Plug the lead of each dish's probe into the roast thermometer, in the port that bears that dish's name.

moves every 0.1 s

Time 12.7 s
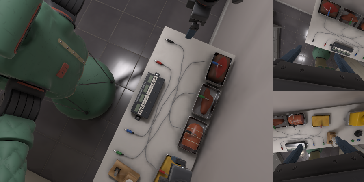C580 R526663212500600500469500405110e417630152 L550663341500600500469500405110e518630461

R499499501 L499499501
B495500500
B482500500
B466500501
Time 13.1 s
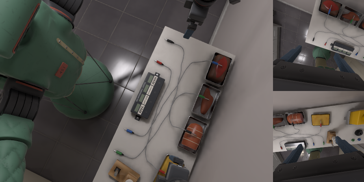C580 R523664214499600500469500405110e414630153 L547664342499600500470500405110e514630462

R493494502 L493495502 B455500501
B452500501
B459500501
B471500501
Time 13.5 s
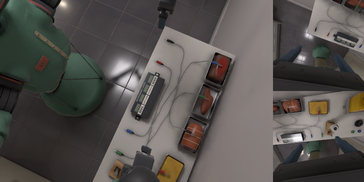C580 R502662221501600500470500405110e396630159 L525662349501600500470500405110e496630468

hold
hold
hold
hold
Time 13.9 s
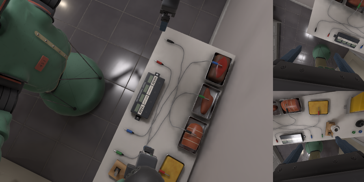C580 R505665220499600500470500405110e395631160 L528664348499600500470500405110e494630468

hold
hold
hold
hold
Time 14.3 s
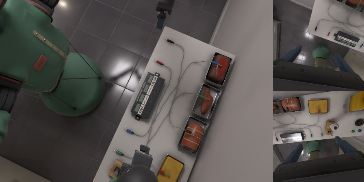C580 R502663221500600500470500405110e394630160 L526663349500600500470500405110e493630469

hold
hold
L498501500501501502460
L498507497502501505460
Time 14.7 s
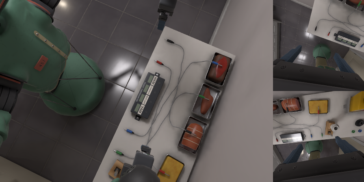C580 R503663221500600500470500405110e394630160 L526664349497600501469500405100e494630468

L501519491504502509460
L503530486505503512460e523506473
L504537481506503513476e526507468
L504539479506503513500e528509465
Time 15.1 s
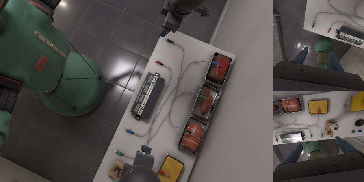C580 R503663221500600500470500405110e394631160 L528678342480598509465502406056e501632460

R498498501 L503540478506504514500e530512462
L503540478506504514500e530515461
L503541479505504513500e529519461
L503542480505503513500e528522461
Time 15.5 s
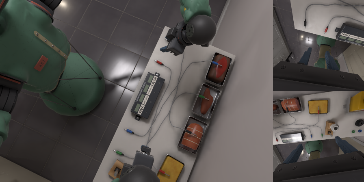C580 R503663220500600500470500405110e394630160 L530696332461590519459502409046e513637445

L503542483506503513500e526524462
L502543485506504514500e525526462
L502541489506504513500e523528465
L501536493505503512500e519527471
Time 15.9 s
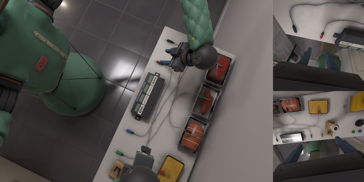C580 R503663220500600500470500405110e394630160 L531714326445578530454501411046e523647430

L500529497504502511500e515524476
L499521499503502509500
L500513500502501505500
L499507501
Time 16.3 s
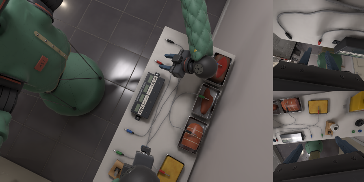C580 R503663220500600500470500405110e394630160 L532723325438570534452500412046e527655424

L499502501
hold
hold
hold
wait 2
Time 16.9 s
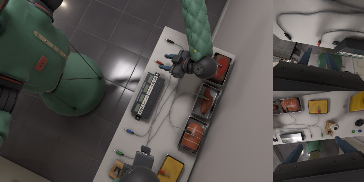C580 R503663220500600500470500405110e394630160 L532724325438571534452500412046e527655424

L499498503
hold
L499498502
hold
hold
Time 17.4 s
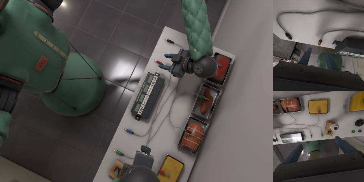C580 R503663220500600500470500405110e394630160 L531723325438571534452500412046e527655424

L497502502
L494507504500501500479
L494513504
L495516503e504509494
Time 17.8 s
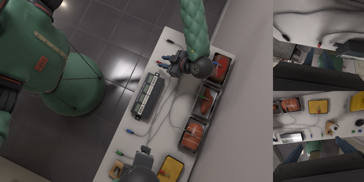C580 R503663220500600500470500405110e394630160 L530727326438571534451500413030e528657425

L497516502
L498512501
L499508502
L499503502
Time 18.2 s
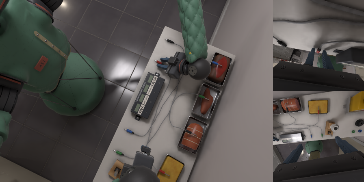C580 R503663220500600500470500405110e394630160 L529733326438570534451500413025e528659425

L499500501
hold
L500499501500500499475
hold
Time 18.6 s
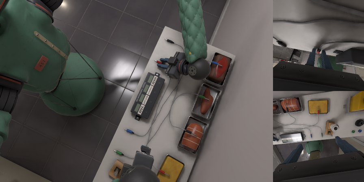C580 R503663220500600500470500405110e394630160 L529733326438571534451500413020e528659425

L499499501500500500500
hold
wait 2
R499502503501500502460 L500497501
R498507505502501505460 L499494501499500498500
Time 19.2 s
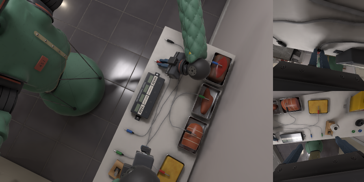C580 R503664221499600501470500405110e394631160 L529733326438571535451500413010e528659425

R497518510503501509460 L499488500497500493500
R496528516504501512460e524506504 L499482498494499489500e494486506
R495536521505502514470e527507504 L498478494492499486500e492482508
R494538523505502514500e528510504 L497477492492499484500e493483507
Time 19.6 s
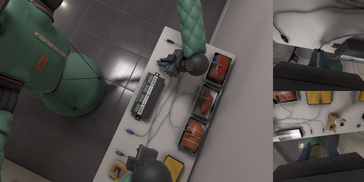C580 R502675226482598507467501405047e401633161 L529726325449581529452501412010e525653429

R494541524506502514500e530513504 L496478488492499484500e493483505
R494540523506502514500e530514504 L496481486491499484500e494485503
R494541522505502514500e531516504 L496483485491500484500e494486502
R495541522505502513500e532517505 L495485485491499484500e495487500
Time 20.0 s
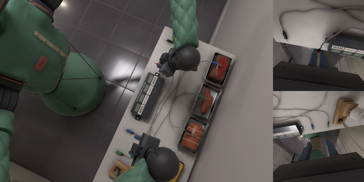C580 R499694236462591515464501407047e412638162 L527718319471594517453502412010e521644432

R495541520505501513500e531519505 L495487484492499484500
R495542517506501514500e532522505 L494488483491499483500
R496541513506502514500e531525505 L494489482491499483500
R497536509505502513500e527524504 L495491483492499484500
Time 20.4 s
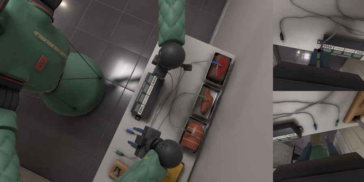C580 R498710242447582522463501407047e422646163 L526714312492599507455502411010e518637433

R498530506504502511500e524522504 L494492482492500484500
R499521504503501509500e520518504 L494494482491500484500
R499512502502501505500e513512503 L495495483491499484500
R499507501 L495497483492499484500
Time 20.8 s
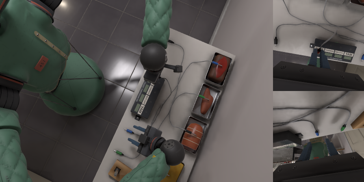C580 R497723244435571528460500408047e428652164 L524712303519598493457502410010e516632430

L495497483492499484500
R499500501 L496499483491499484500
L497502483491499484500
L497504484492500484500e503496480
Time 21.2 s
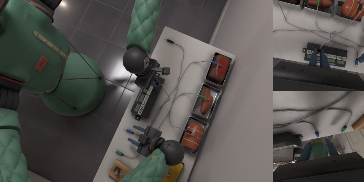C580 R497724244435571528460500408047e428653164 L522712295542589482459501409010e515628425

L498506487492500483500e504497480
L499506490492499484500e506502482
L499506493492499486500e507507486
L500505497494500490500
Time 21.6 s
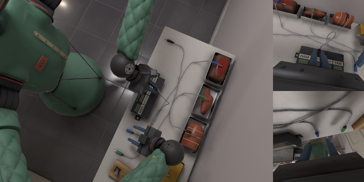C580 R497724244435571528460500408047e428653164 L522715290559576474459501409010e516626418

L500504500497500494500
L501501500
L500500500
hold
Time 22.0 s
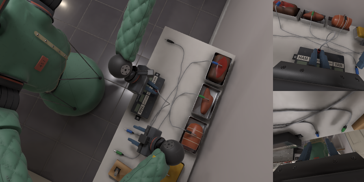C580 R497724244435571528460500408047e428653164 L522716289565571472460500409010e517628416

L499499502
hold
hold
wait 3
R499497502
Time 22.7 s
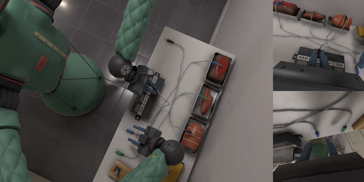C580 R497724244435571528460500408047e428653164 L522717289565571472460500409010e517628417

hold
hold
hold
L499502501
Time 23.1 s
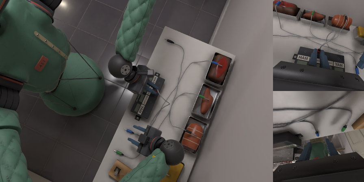C580 R497723245435571528460500408047e428653164 L522717289565571472460500409010e517628417

L499505501
hold
hold
hold
L499501502
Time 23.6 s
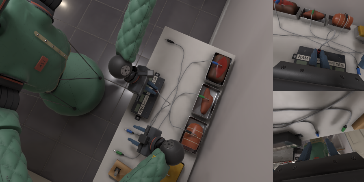C580 R497723245435571528460500408047e428653164 L522718289565571472460500409010e518629416

L499503502
L499505501
L499505501
hold
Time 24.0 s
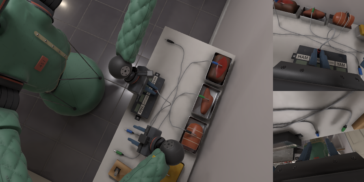C580 R497723245435571528460500408047e428653164 L522720289565571472460500409010e519630416

hold
hold
L499503501
L499506501
L499508501
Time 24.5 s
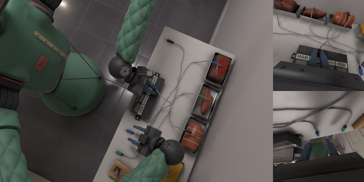C580 R497723245435571528460500408047e428653164 L522721289565570472460500409010e519631415

L500508501
L500509501
R499499501 L500509501
L500508501
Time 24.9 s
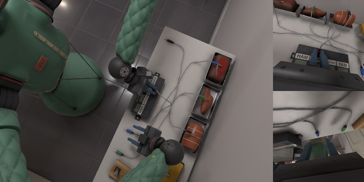C580 R497723245435571528460500408047e429653164 L522723289566570471460500408010e520632415

hold
hold
L500503501
L500501501
L500499501
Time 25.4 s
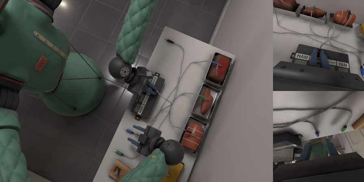C580 R497724245435571528460500408047e428653164 L522723289565570471460500409010e520632415

L499498501
hold
hold
R496501503 L499498501500500500515
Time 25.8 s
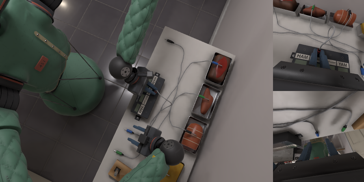C580 R497724245435571528460500408047e428653164 L522723289565571472460500409010e520632415

R494506504500500500478
R493512504 L499499501
R494516503e507508501 Le502501498
R496516502 L500499501
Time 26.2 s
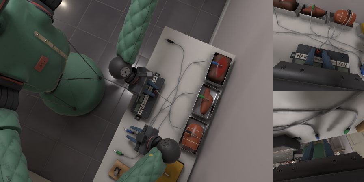C580 R495728246435571528460500408032e428655163 L522723289565571472460500409025e520631415

R498512502
R499508502
hold
R499500501
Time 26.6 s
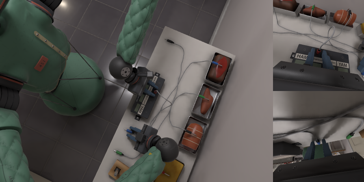C580 R494733246435571528460500408025e429657163 L522723289565571472460500409025e520631415

R499499501500500500476
hold
R500498501
hold
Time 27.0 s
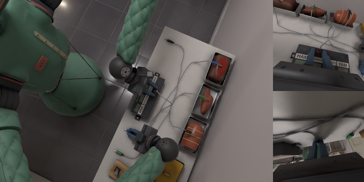C580 R494733246435570528460500408011e429657163 L522723289565571472460500409025e520631415

hold
hold
R499497501 L498497502
R499494501499500498500 L496495504
R501487503497500493500 L493490509501500502500
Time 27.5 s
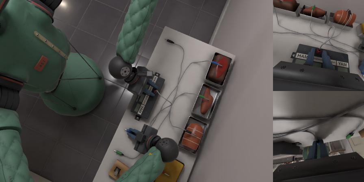C580 R494732246436571528460500408010e428656163 L522722290565571472460500409025e519631415

R502481505494500488500e495484503 L492485516502500506500
R503478508493500485500e494480504 L495484523505500511500
R506477510493500484500e495481505 L499487528507500515500
R509479512493500484500e498482506 L503490529508500518500
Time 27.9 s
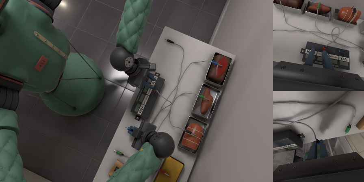C580 R496724248452585521460500408010e424648163 L520716298554581477459501409025e515627427

R511482513492500483500e499482507 L506493529508500519521
R511484514492500483500e500483507 L509495529507500517500
R510485514493500483500e501484508 L510496529508500517500
R511486515493500483500e503483510 L511496530508500518500
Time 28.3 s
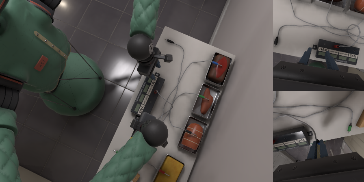C580 R501717254475596511460500408010e422639166 L523714311530594487459500409046e511630440

R511489516493500483500e505484511 L511498529508500518500
R511490517493500483500e506484512 L512500529508500517500
R511491516493501483500 L512500528508500517500
R510493516492501483500 L512500528508500517500
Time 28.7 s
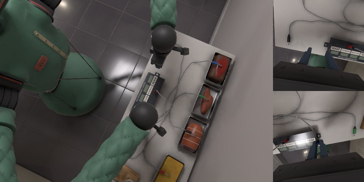C580 R506713261500600500460500408010e422631170 L529714323504600498459499409046e511636448

R510494516492500484500 L512501526508500517500
R511495517493500484500e511484517 L513502527509500517500e507513498
R511496516493500483500 L514503527509500517500e507512497
R510497516492500483500 L514503527508500517500e509514495
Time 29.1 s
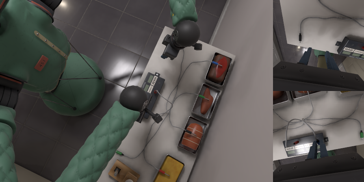C580 R510712267520597491459500409010e425623177 L534715333481598508459500409046e512642450

R510498516493500483500 L513504526508500517500e510515494
R509501516493500483500 L513505525508500517500e510514491
R509504515493500483500 L513507524509500517500e511515489
R507505514492500483500 L512508522509500517500e512516488
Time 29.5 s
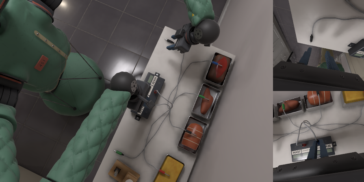C580 R516713275547586479459500409010e430616186 L541718346454586520459499409046e515647449

R505506511493500484500 L510509519508500516500e513516485
R502507508494500486500 L507509514507500514500e512514485
R500506504496500490500 L504508508505500510500
R498504502498500494500 L501505503503500505500
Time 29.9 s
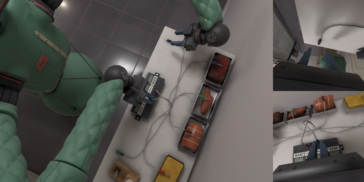C580 R517716279563572472459500409010e437614194 L545723353437572527459499409046e519652445

R498502500499500498500 L499503501502500502500
hold
hold
hold
hold
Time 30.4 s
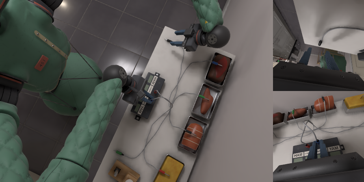C580 R517717279564571471459500409010e439614195 L545724353435571529460500409046e520653445

R499499499 L499499499
R499500498 L499499498
L498498498
R498499498
R498498499 L499498499
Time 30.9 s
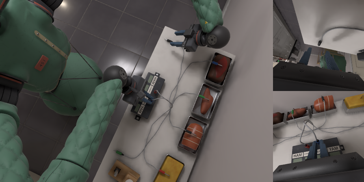C580 R517717278564571471459500409010e438615194 L545724353435571529459500409046e520653444

hold
R499499500
R499502500
R499504499
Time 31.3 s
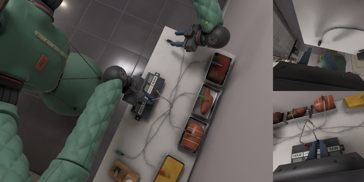C580 R517718279564571471459500409010e439615194 L545724353435571529460500409046e520653444

hold
hold
R498499500
hold
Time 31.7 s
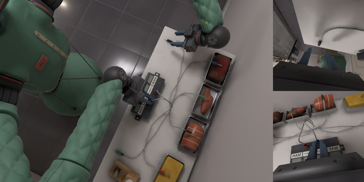C580 R517719278564571471459500409010e439616194 L545724352435571529459500409046e520653444

hold
hold
R499500500
R499502500
R499504499
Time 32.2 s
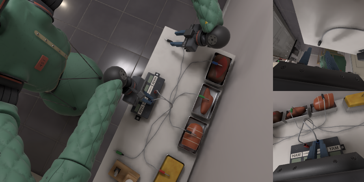C580 R517720279564571471459500409010e440616194 L545724353435571529460500409046e520653444

R499504499
hold
hold
R499503500
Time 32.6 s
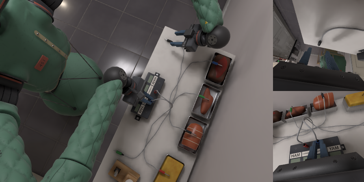C580 R517720278564571471459500409010e440617194 L545724353435571529460500409046e520653444

R499506500500500500500
R499508499
R499508499
R500509499
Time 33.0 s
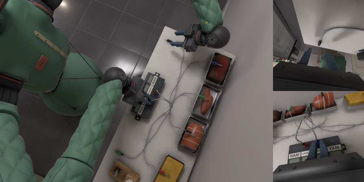C580 R517722278565570471459500409010e442618194 L545724353435571529459500409046e520653444

R500510499
hold
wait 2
R500503499
R499500499
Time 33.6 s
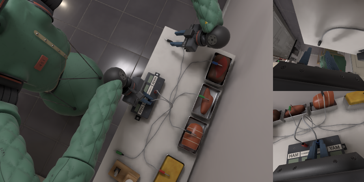C580 R517723278565570471459500409010e443618195 L545724352435571529459500409046e520654444

R499499499
R499498499
hold
R499497500
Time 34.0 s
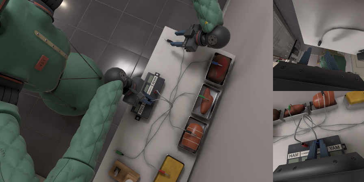C580 R517723278564571471459500409010e442618194 L545724353435571529460500409046e520653444

hold
hold
R499498499500500499515 L496502501
L493505502500500500479
L492511502
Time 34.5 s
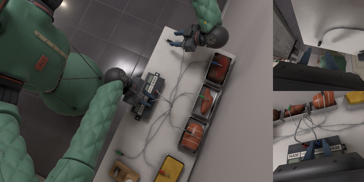C580 R517723278564571471459500409025e442618194 L544725353435571529460500409046e520654445

L494515501e505508495
R499500500 L496515500
L497512500
L498507500
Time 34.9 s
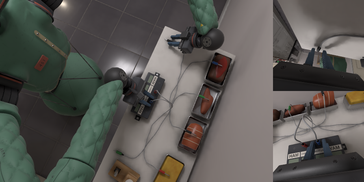C580 R517723278564571471459500409025e442618194 L542732354435571529460500409025e520656445

L499502500
L499499499
L499499499500500500475
hold
hold
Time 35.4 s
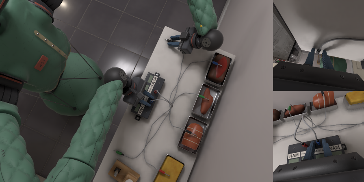C580 R517723278564571471459500409025e442618194 L542733354435571529460500409025e521657445

hold
hold
hold
hold
hold
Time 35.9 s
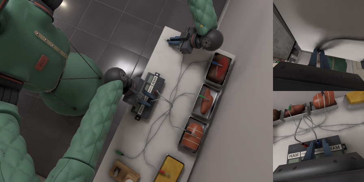C580 R517723278564571471459500409025e442618194 L542733354435571529460500409011e521657445

hold
hold
R496496500 L498496499500500499500
R492492501e497496502 L498492499499500498500
R483482502 L498485496497501493500
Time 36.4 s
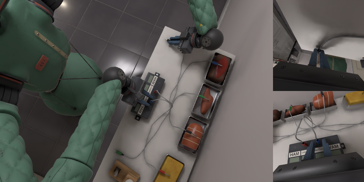C580 R515721279564571471459500409025e441617195 L542731353437572528459500409011e520657446

R473472502500500501500 L497478492495500488500e494487504
R467465496501500502500 L495475486493500485500e493483503
R465465487502500504500 L495476482493500484500e494485502
R466468478503500505500 L495480478493500484500e495488501
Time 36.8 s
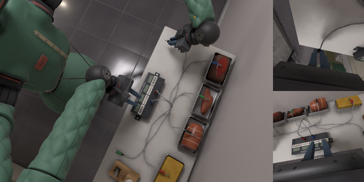C580 R501707276562574472459500409025e426610189 L541722347455587520459500409011e516649449

R468471472503500506500 L495483476492500484500e496489499
R469474467503500506500 L495485476492500484500e496489499
R471476465502501506500 L494487476492500484500e497489498
R471479461502501506500 L493488475492500483500
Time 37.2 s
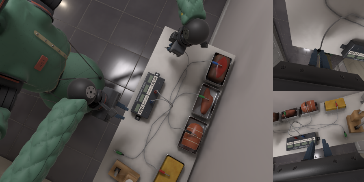C580 R489696261555580475459500409025e401612174 L539716337478597510459500409011e513643450

R472481459503500506500 L492489475492500483500
R474484457503500506500e446535467 L492490475492500483500
R475486456502500506500e448536472 L492492475492500484500
R476487456502501506500e456546471 L492493476492500484500
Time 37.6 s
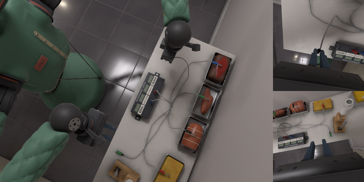C580 R478690243548585479460500408025e375627159 L535713326502600499459500409011e511639450

R477488457502501505500e462555471 L493494477493499484500
R477490454502500506500 L493495476493500483500
R478492454502500506500e467554481 L492497476492500483500e501489486
R479493454502501506500 L492497477492500483500e501488485
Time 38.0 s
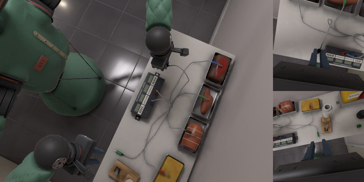C580 R468686222540590483460501409025e357651148 L533711315528595488460500409011e510633446

R479494455502501506500 L492499478492500483500e503491483
R479494455502500506500 L491501479492500484500e505494480
R499498502500500500500 L499499501500500500500e503502497
R499499499
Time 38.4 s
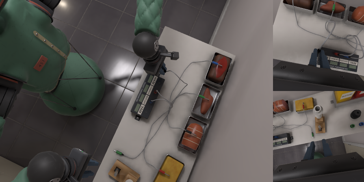C580 R465685216537591484459501409025e350660146 L531712310540590483460501409011e511630441

R500498501 L502497507
hold
R500499500
hold
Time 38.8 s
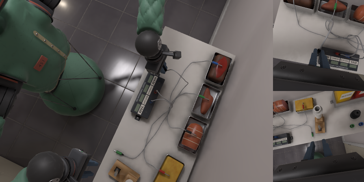C580 R465685215537591484459500409025e349660146 L531711311537592485459501409011e511630442

R500499501
R500497502 L499499500499500499500
R501495502500500501500 L498499498498500497500
R503488504501500502500 L497499494497500494500
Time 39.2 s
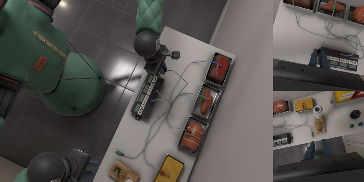C580 R465684215536592484459500409025e350660146 L531711310539590483460500409011e511630442

R505480506501500503500 L496499490496500491500
R505473506501500503500 L494499487495500489500
R505469505501500503500 L493501486494501488500
R504468504501500503500e512477507 L494504487494501488500e506500483
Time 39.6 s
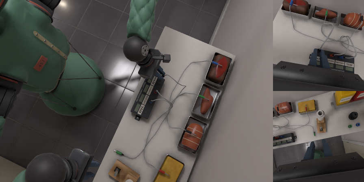C580 R468673217532594486459500409025e355652148 L529712304553581477459500409011e512629437

R504467503501500504500e511476507 L495507489494500489500
R503466501502500504500e510479507 L495508492495500490500
R502467501502500503500 L496508496496500492500
R501471500501500502500 L498506499497500495500
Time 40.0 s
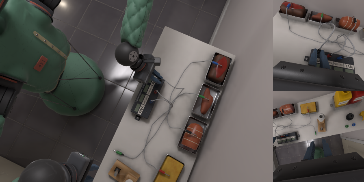C580 R469660217527596488459500409025e358643151 L527716300564572472459500409011e515630432

R501475500501500502500 L499503501499500497500
R500481500 L499501502
R500489500500500501500 L499500501500500500500
hold
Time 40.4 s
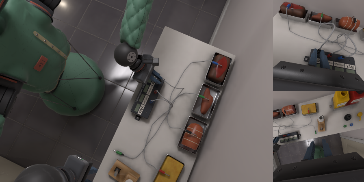C580 R470653216525596489459500409025e360640152 L527717300565571471459500409011e515631431

hold
R499498502
hold
L499499502
R500498503 L500499503
R500497504 L500499503
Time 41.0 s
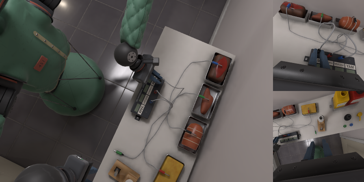C580 R470653217525596489459500409025e360640152 L527717301565571471459500409011e515631431

hold
hold
hold
L498501500
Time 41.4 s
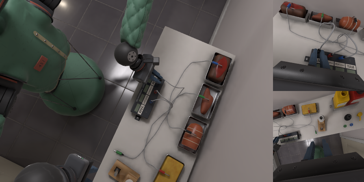C580 R470653217525596489459500409025e360639152 L527717301565571471459500409011e515631432

L498503500
L499503500
hold
hold
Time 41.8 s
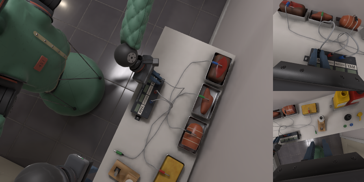C580 R470653217525596489459500409025e360639152 L527719300565571471459500409011e516632431

hold
L499500501
L499502501
L500504502
L500504502
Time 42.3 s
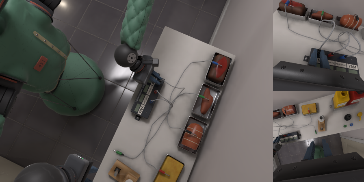C580 R470653217525596489459500409025e360639152 L527720300565571471459500409010e516633430

hold
hold
L499500501
hold
hold
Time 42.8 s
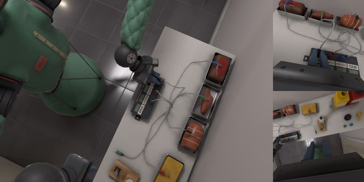C580 R470653217525596489459500409025e360639152 L527720300565570471459500409010e517633430

L499503502
L499506502
L499508501
L500507501
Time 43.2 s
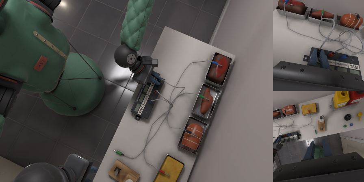C580 R470653217525596489459500409025e360639152 L527722300565570471459500409010e517634430

L500508501
L500509501e504504495
hold
hold
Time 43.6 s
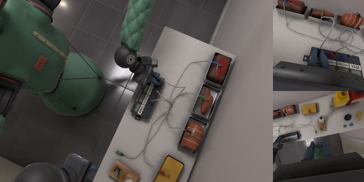C580 R470653217525596489459500409025e360639152 L527723300566570471459500409010e518635429

hold
L500503501
L500500502
L499498502
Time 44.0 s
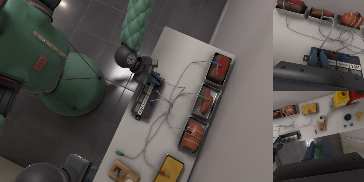C580 R470653217525596489459500409025e360639152 L527723300565570471459500409010e518634429

L499497502
hold
R498498502
hold
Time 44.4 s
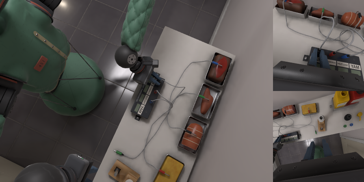C580 R470653217525596489459500409025e360639152 L527723300564571471459500409010e517634430

hold
L499497501500500499515
L499498501
hold
hold
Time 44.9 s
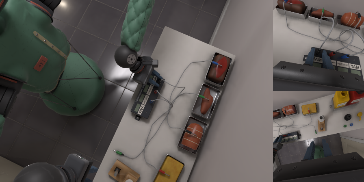C580 R470653217525596489459500409025e360639152 L527723300565570471459500409025e517634429

hold
hold
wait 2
L497497502
L494493503500500501500
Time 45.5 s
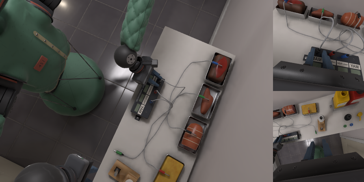C580 R470653217525596489459500409025e360639152 L527722301565571471459500409025e517634429

L486486502501500503500
L478479498502500506500
L473478490504501511500
L471479482506501516500e495480479
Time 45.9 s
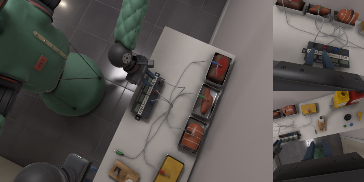C580 R470653217525596489459500409025e360639152 L517715298555579474458499409025e515628428

L471483476507501518500e498483471
L473486472507501518500e504492468
L475489469507501518500e508499463
L477492467506501518509e510504460
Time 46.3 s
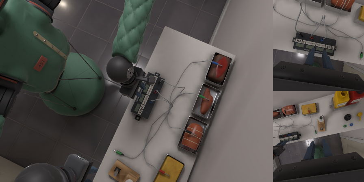C580 R470653217525596489459500409025e360639152 L506709285531593483458498409025e515622415

L478494465506502518500e512509457
L479495465506502518500e512514456
L480497464507501518500e513518454
L482499464507501518500e513521453
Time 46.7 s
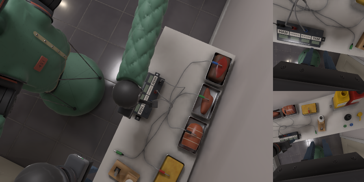C580 R470653217525596489459500409025e360639152 L498708271508599491457495410034e519626397

L483501464506501518500e513525452
L483502463506501518500e512529451
L485504463506501517500e510531451
L486505463506501517500e508533449
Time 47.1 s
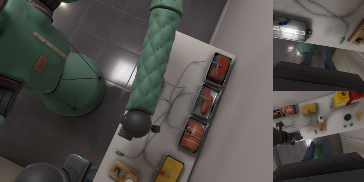C580 R470653217525596489459500409025e360639152 L491710252478598502457492410034e523636377

L486507462506501518500e506536448
L488508463506501517500e503538449
L490511464507501517500e501541448
L492513466506501517500e500545450
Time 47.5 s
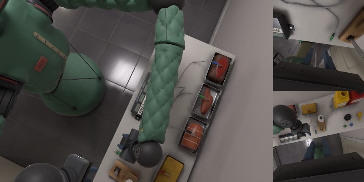C580 R470653217525596489459500409025e360639152 L487713237456589511458491410034e525650357

L494515468506501518500e498546453
L496517473506501517500
L499515480505501514500
L501513487504501511500
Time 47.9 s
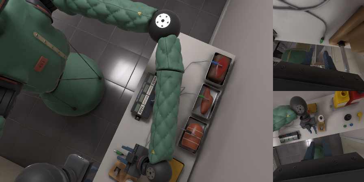C580 R470653217525596489459500409025e360638152 L486721224435573520459488409034e524668341

L501508494502500506500
L500504498500500502500
L500501500
L499500501500500500500
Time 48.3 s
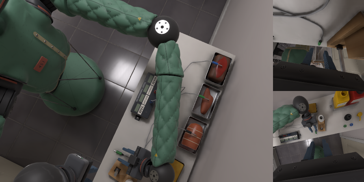C580 R470653217525596489459500409025e360638152 L486723222432570521460488409034e524673338

hold
hold
hold
hold
L497500502500500500486
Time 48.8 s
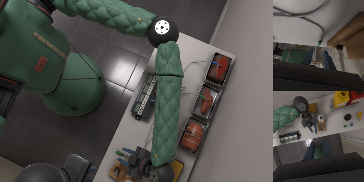C580 R470653217525596489459500409025e360638152 L486724222432570521460488409034e524673338

L495502502
L493506502
L493510502
L495512502e498508493
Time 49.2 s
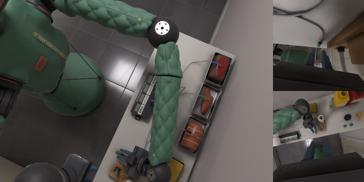C580 R470653217525596489459500409025e360638152 L484727223432570521460488409020e524675338

L497511502
L498509501
L499508502
L500504502
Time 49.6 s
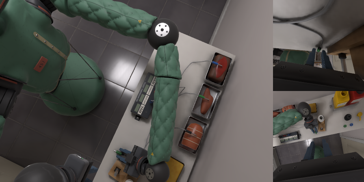C580 R470653217525596489459500409025e360638152 L483732223432570521460488409020e524676337

L500501501
hold
L499499501500500500480
hold
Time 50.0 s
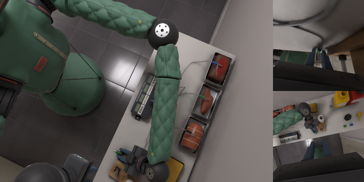C580 R470653217525596489459500409025e360638152 L483732223432570521460488409018e524677337

hold
hold
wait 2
L500497503
L501494505499500499500
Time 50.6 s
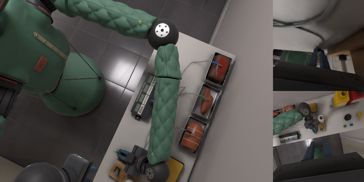C580 R470653217525596489459500409025e360638152 L483732223432570521460488409011e524677337

L503489509498500494500
L505483513496500490500
L507479516494499486500
L510479518494499483500e500463521
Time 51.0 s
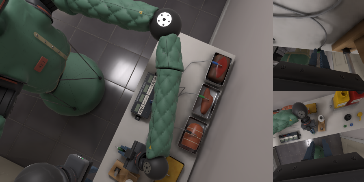C580 R470653217525596489459500409025e360638152 L485728227439578518459488410011e526667345

L511480519494499483500e498462520
L512480520493499483500
L511483520493499483500
L512484519493499483500
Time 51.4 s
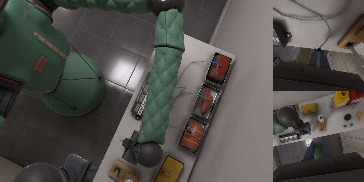C580 R470653217525596489459500409025e360639152 L491719236464593507457491410011e525650357

L513485520493499483500
L513486521494499483500e493468523
L513487521494499482500
L512488521493499482500
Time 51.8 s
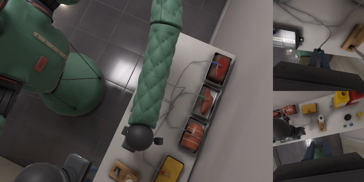C580 R470653217525596489459500409025e360638152 L497714244489599498457493410011e522635369

L513491521493499483500
L514491521493499483500
L514493521494498482500e489476519
L513495521494498482500e487476516
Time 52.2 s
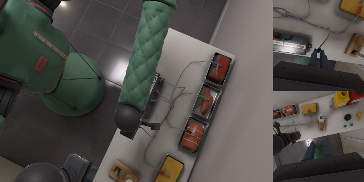C580 R470653217525596489459500409025e360639152 L503711253515598488457496410011e517624380

L513496521493499482500e488479516
L513497521493499483500e490483515
L513500521494499483500
L513504520494499483500
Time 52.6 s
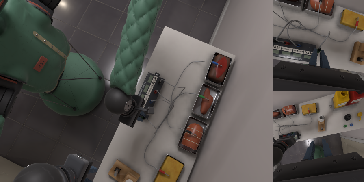C580 R470653217525596489459500409025e360639152 L508710261540589479457498410011e512614388

L511507517493499483500
L508509514493499483500
L503509510495499486500e497497489
L500509506496499489500
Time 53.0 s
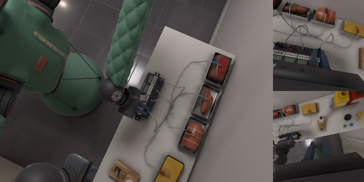C580 R470653217525596489459500409025e360639152 L512714267560575472458500409011e509611388

L499506503497499493500
L500504503
hold
hold
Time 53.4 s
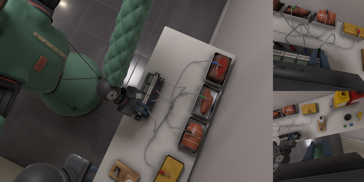C580 R470653217525596489459500409025e360639152 L512717268565570471459500409011e510612386

hold
hold
hold
hold
L499502501
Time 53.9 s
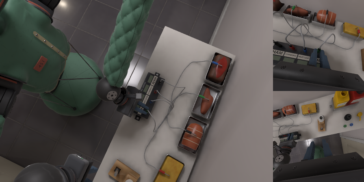C580 R470653217525596489459500409025e360639152 L512717268565570471459500409011e509612386

L499504501
L499503501
hold
hold
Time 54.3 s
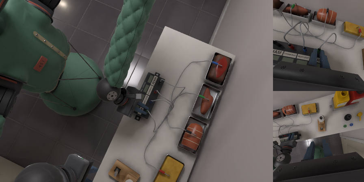C580 R470653217525596489459500409025e360639152 L512718268565570471459500409011e510613385

hold
L499501502
L499503502
L499504501
L499504501
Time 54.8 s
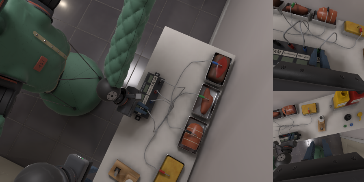C580 R470653217525596489459500409025e360639152 L512720268565570471459500409011e511613385

hold
hold
hold
L499503501
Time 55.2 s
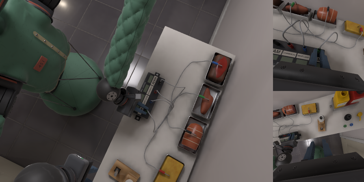C580 R470653217525596489459500409025e360639152 L512720268565570471459500409011e511614385

L499506501
L499508501
L500508501
L500509501
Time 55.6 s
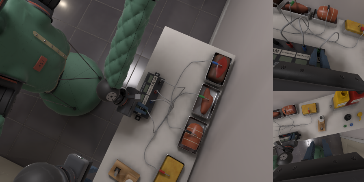C580 R470653217525596489459500409025e360639152 L512722268566570471459500409011e512615383

L500508501
L500506501
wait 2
L500503501
L500501502
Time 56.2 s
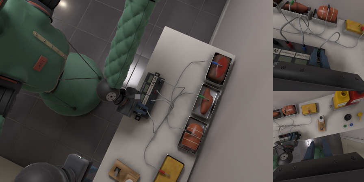C580 R470653217525596489459500409025e360639152 L512723268566569471459500409011e512615383

L500499502
L500498502
L500497501
hold
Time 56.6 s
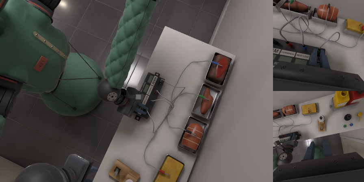C580 R470653217525596489459500409025e360639152 L512723268565571471459500409011e512615384

hold
hold
L499498502500500499514
hold
hold
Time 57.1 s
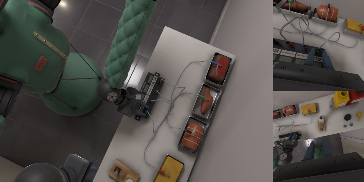C580 R470653217525596489459500409025e360639152 L512723268565571471459500409025e512615384

L500499501
hold
hold
hold
hold
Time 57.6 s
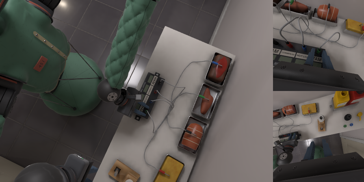C580 R470653217525596489459500409025e360639152 L512723268565570471459500409025e512615384

L497497502e499499497
L495494503
L490487506
L486481508500500501500
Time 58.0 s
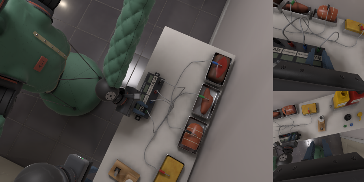C580 R470653217525596489459500409025e360639152 L510720269565570471459500409025e510613385

L485476510501500503500
L486473511502500505500
L488471511503500507500e490487519
L490470510504500507500
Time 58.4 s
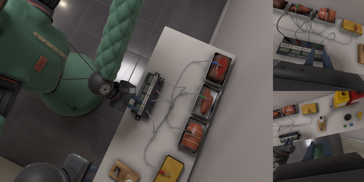C580 R470653217525596489459500409025e360639152 L505711272561574473459500409025e506607393

L494473510503500507500
L496479509503500506500
L499487507502500504500
L499492504501500502500
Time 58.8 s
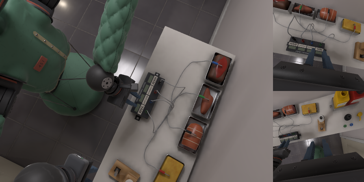C580 R470653217525596489459500409025e360639152 L502701276554581476459501409025e503604400

hold
hold
L500499501500500500500
hold
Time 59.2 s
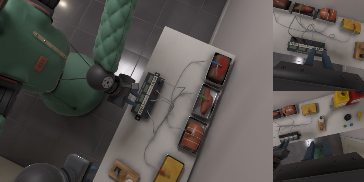C580 R470653217525596489459500409025e360639152 L502700276553582477459501409025e503604401

hold
hold
hold
hold
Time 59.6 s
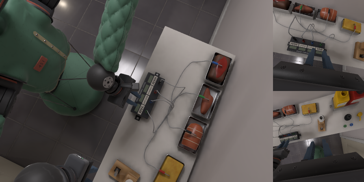C580 R470653217525596489459500409025e360639152 L502700276552582477459501409025e503604401

hold
hold
hold
hold
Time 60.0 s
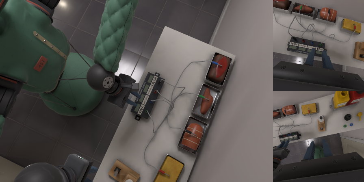C580 R470653217525596489459500409025e360639152 L502700276552582477459501409025e503604401

done
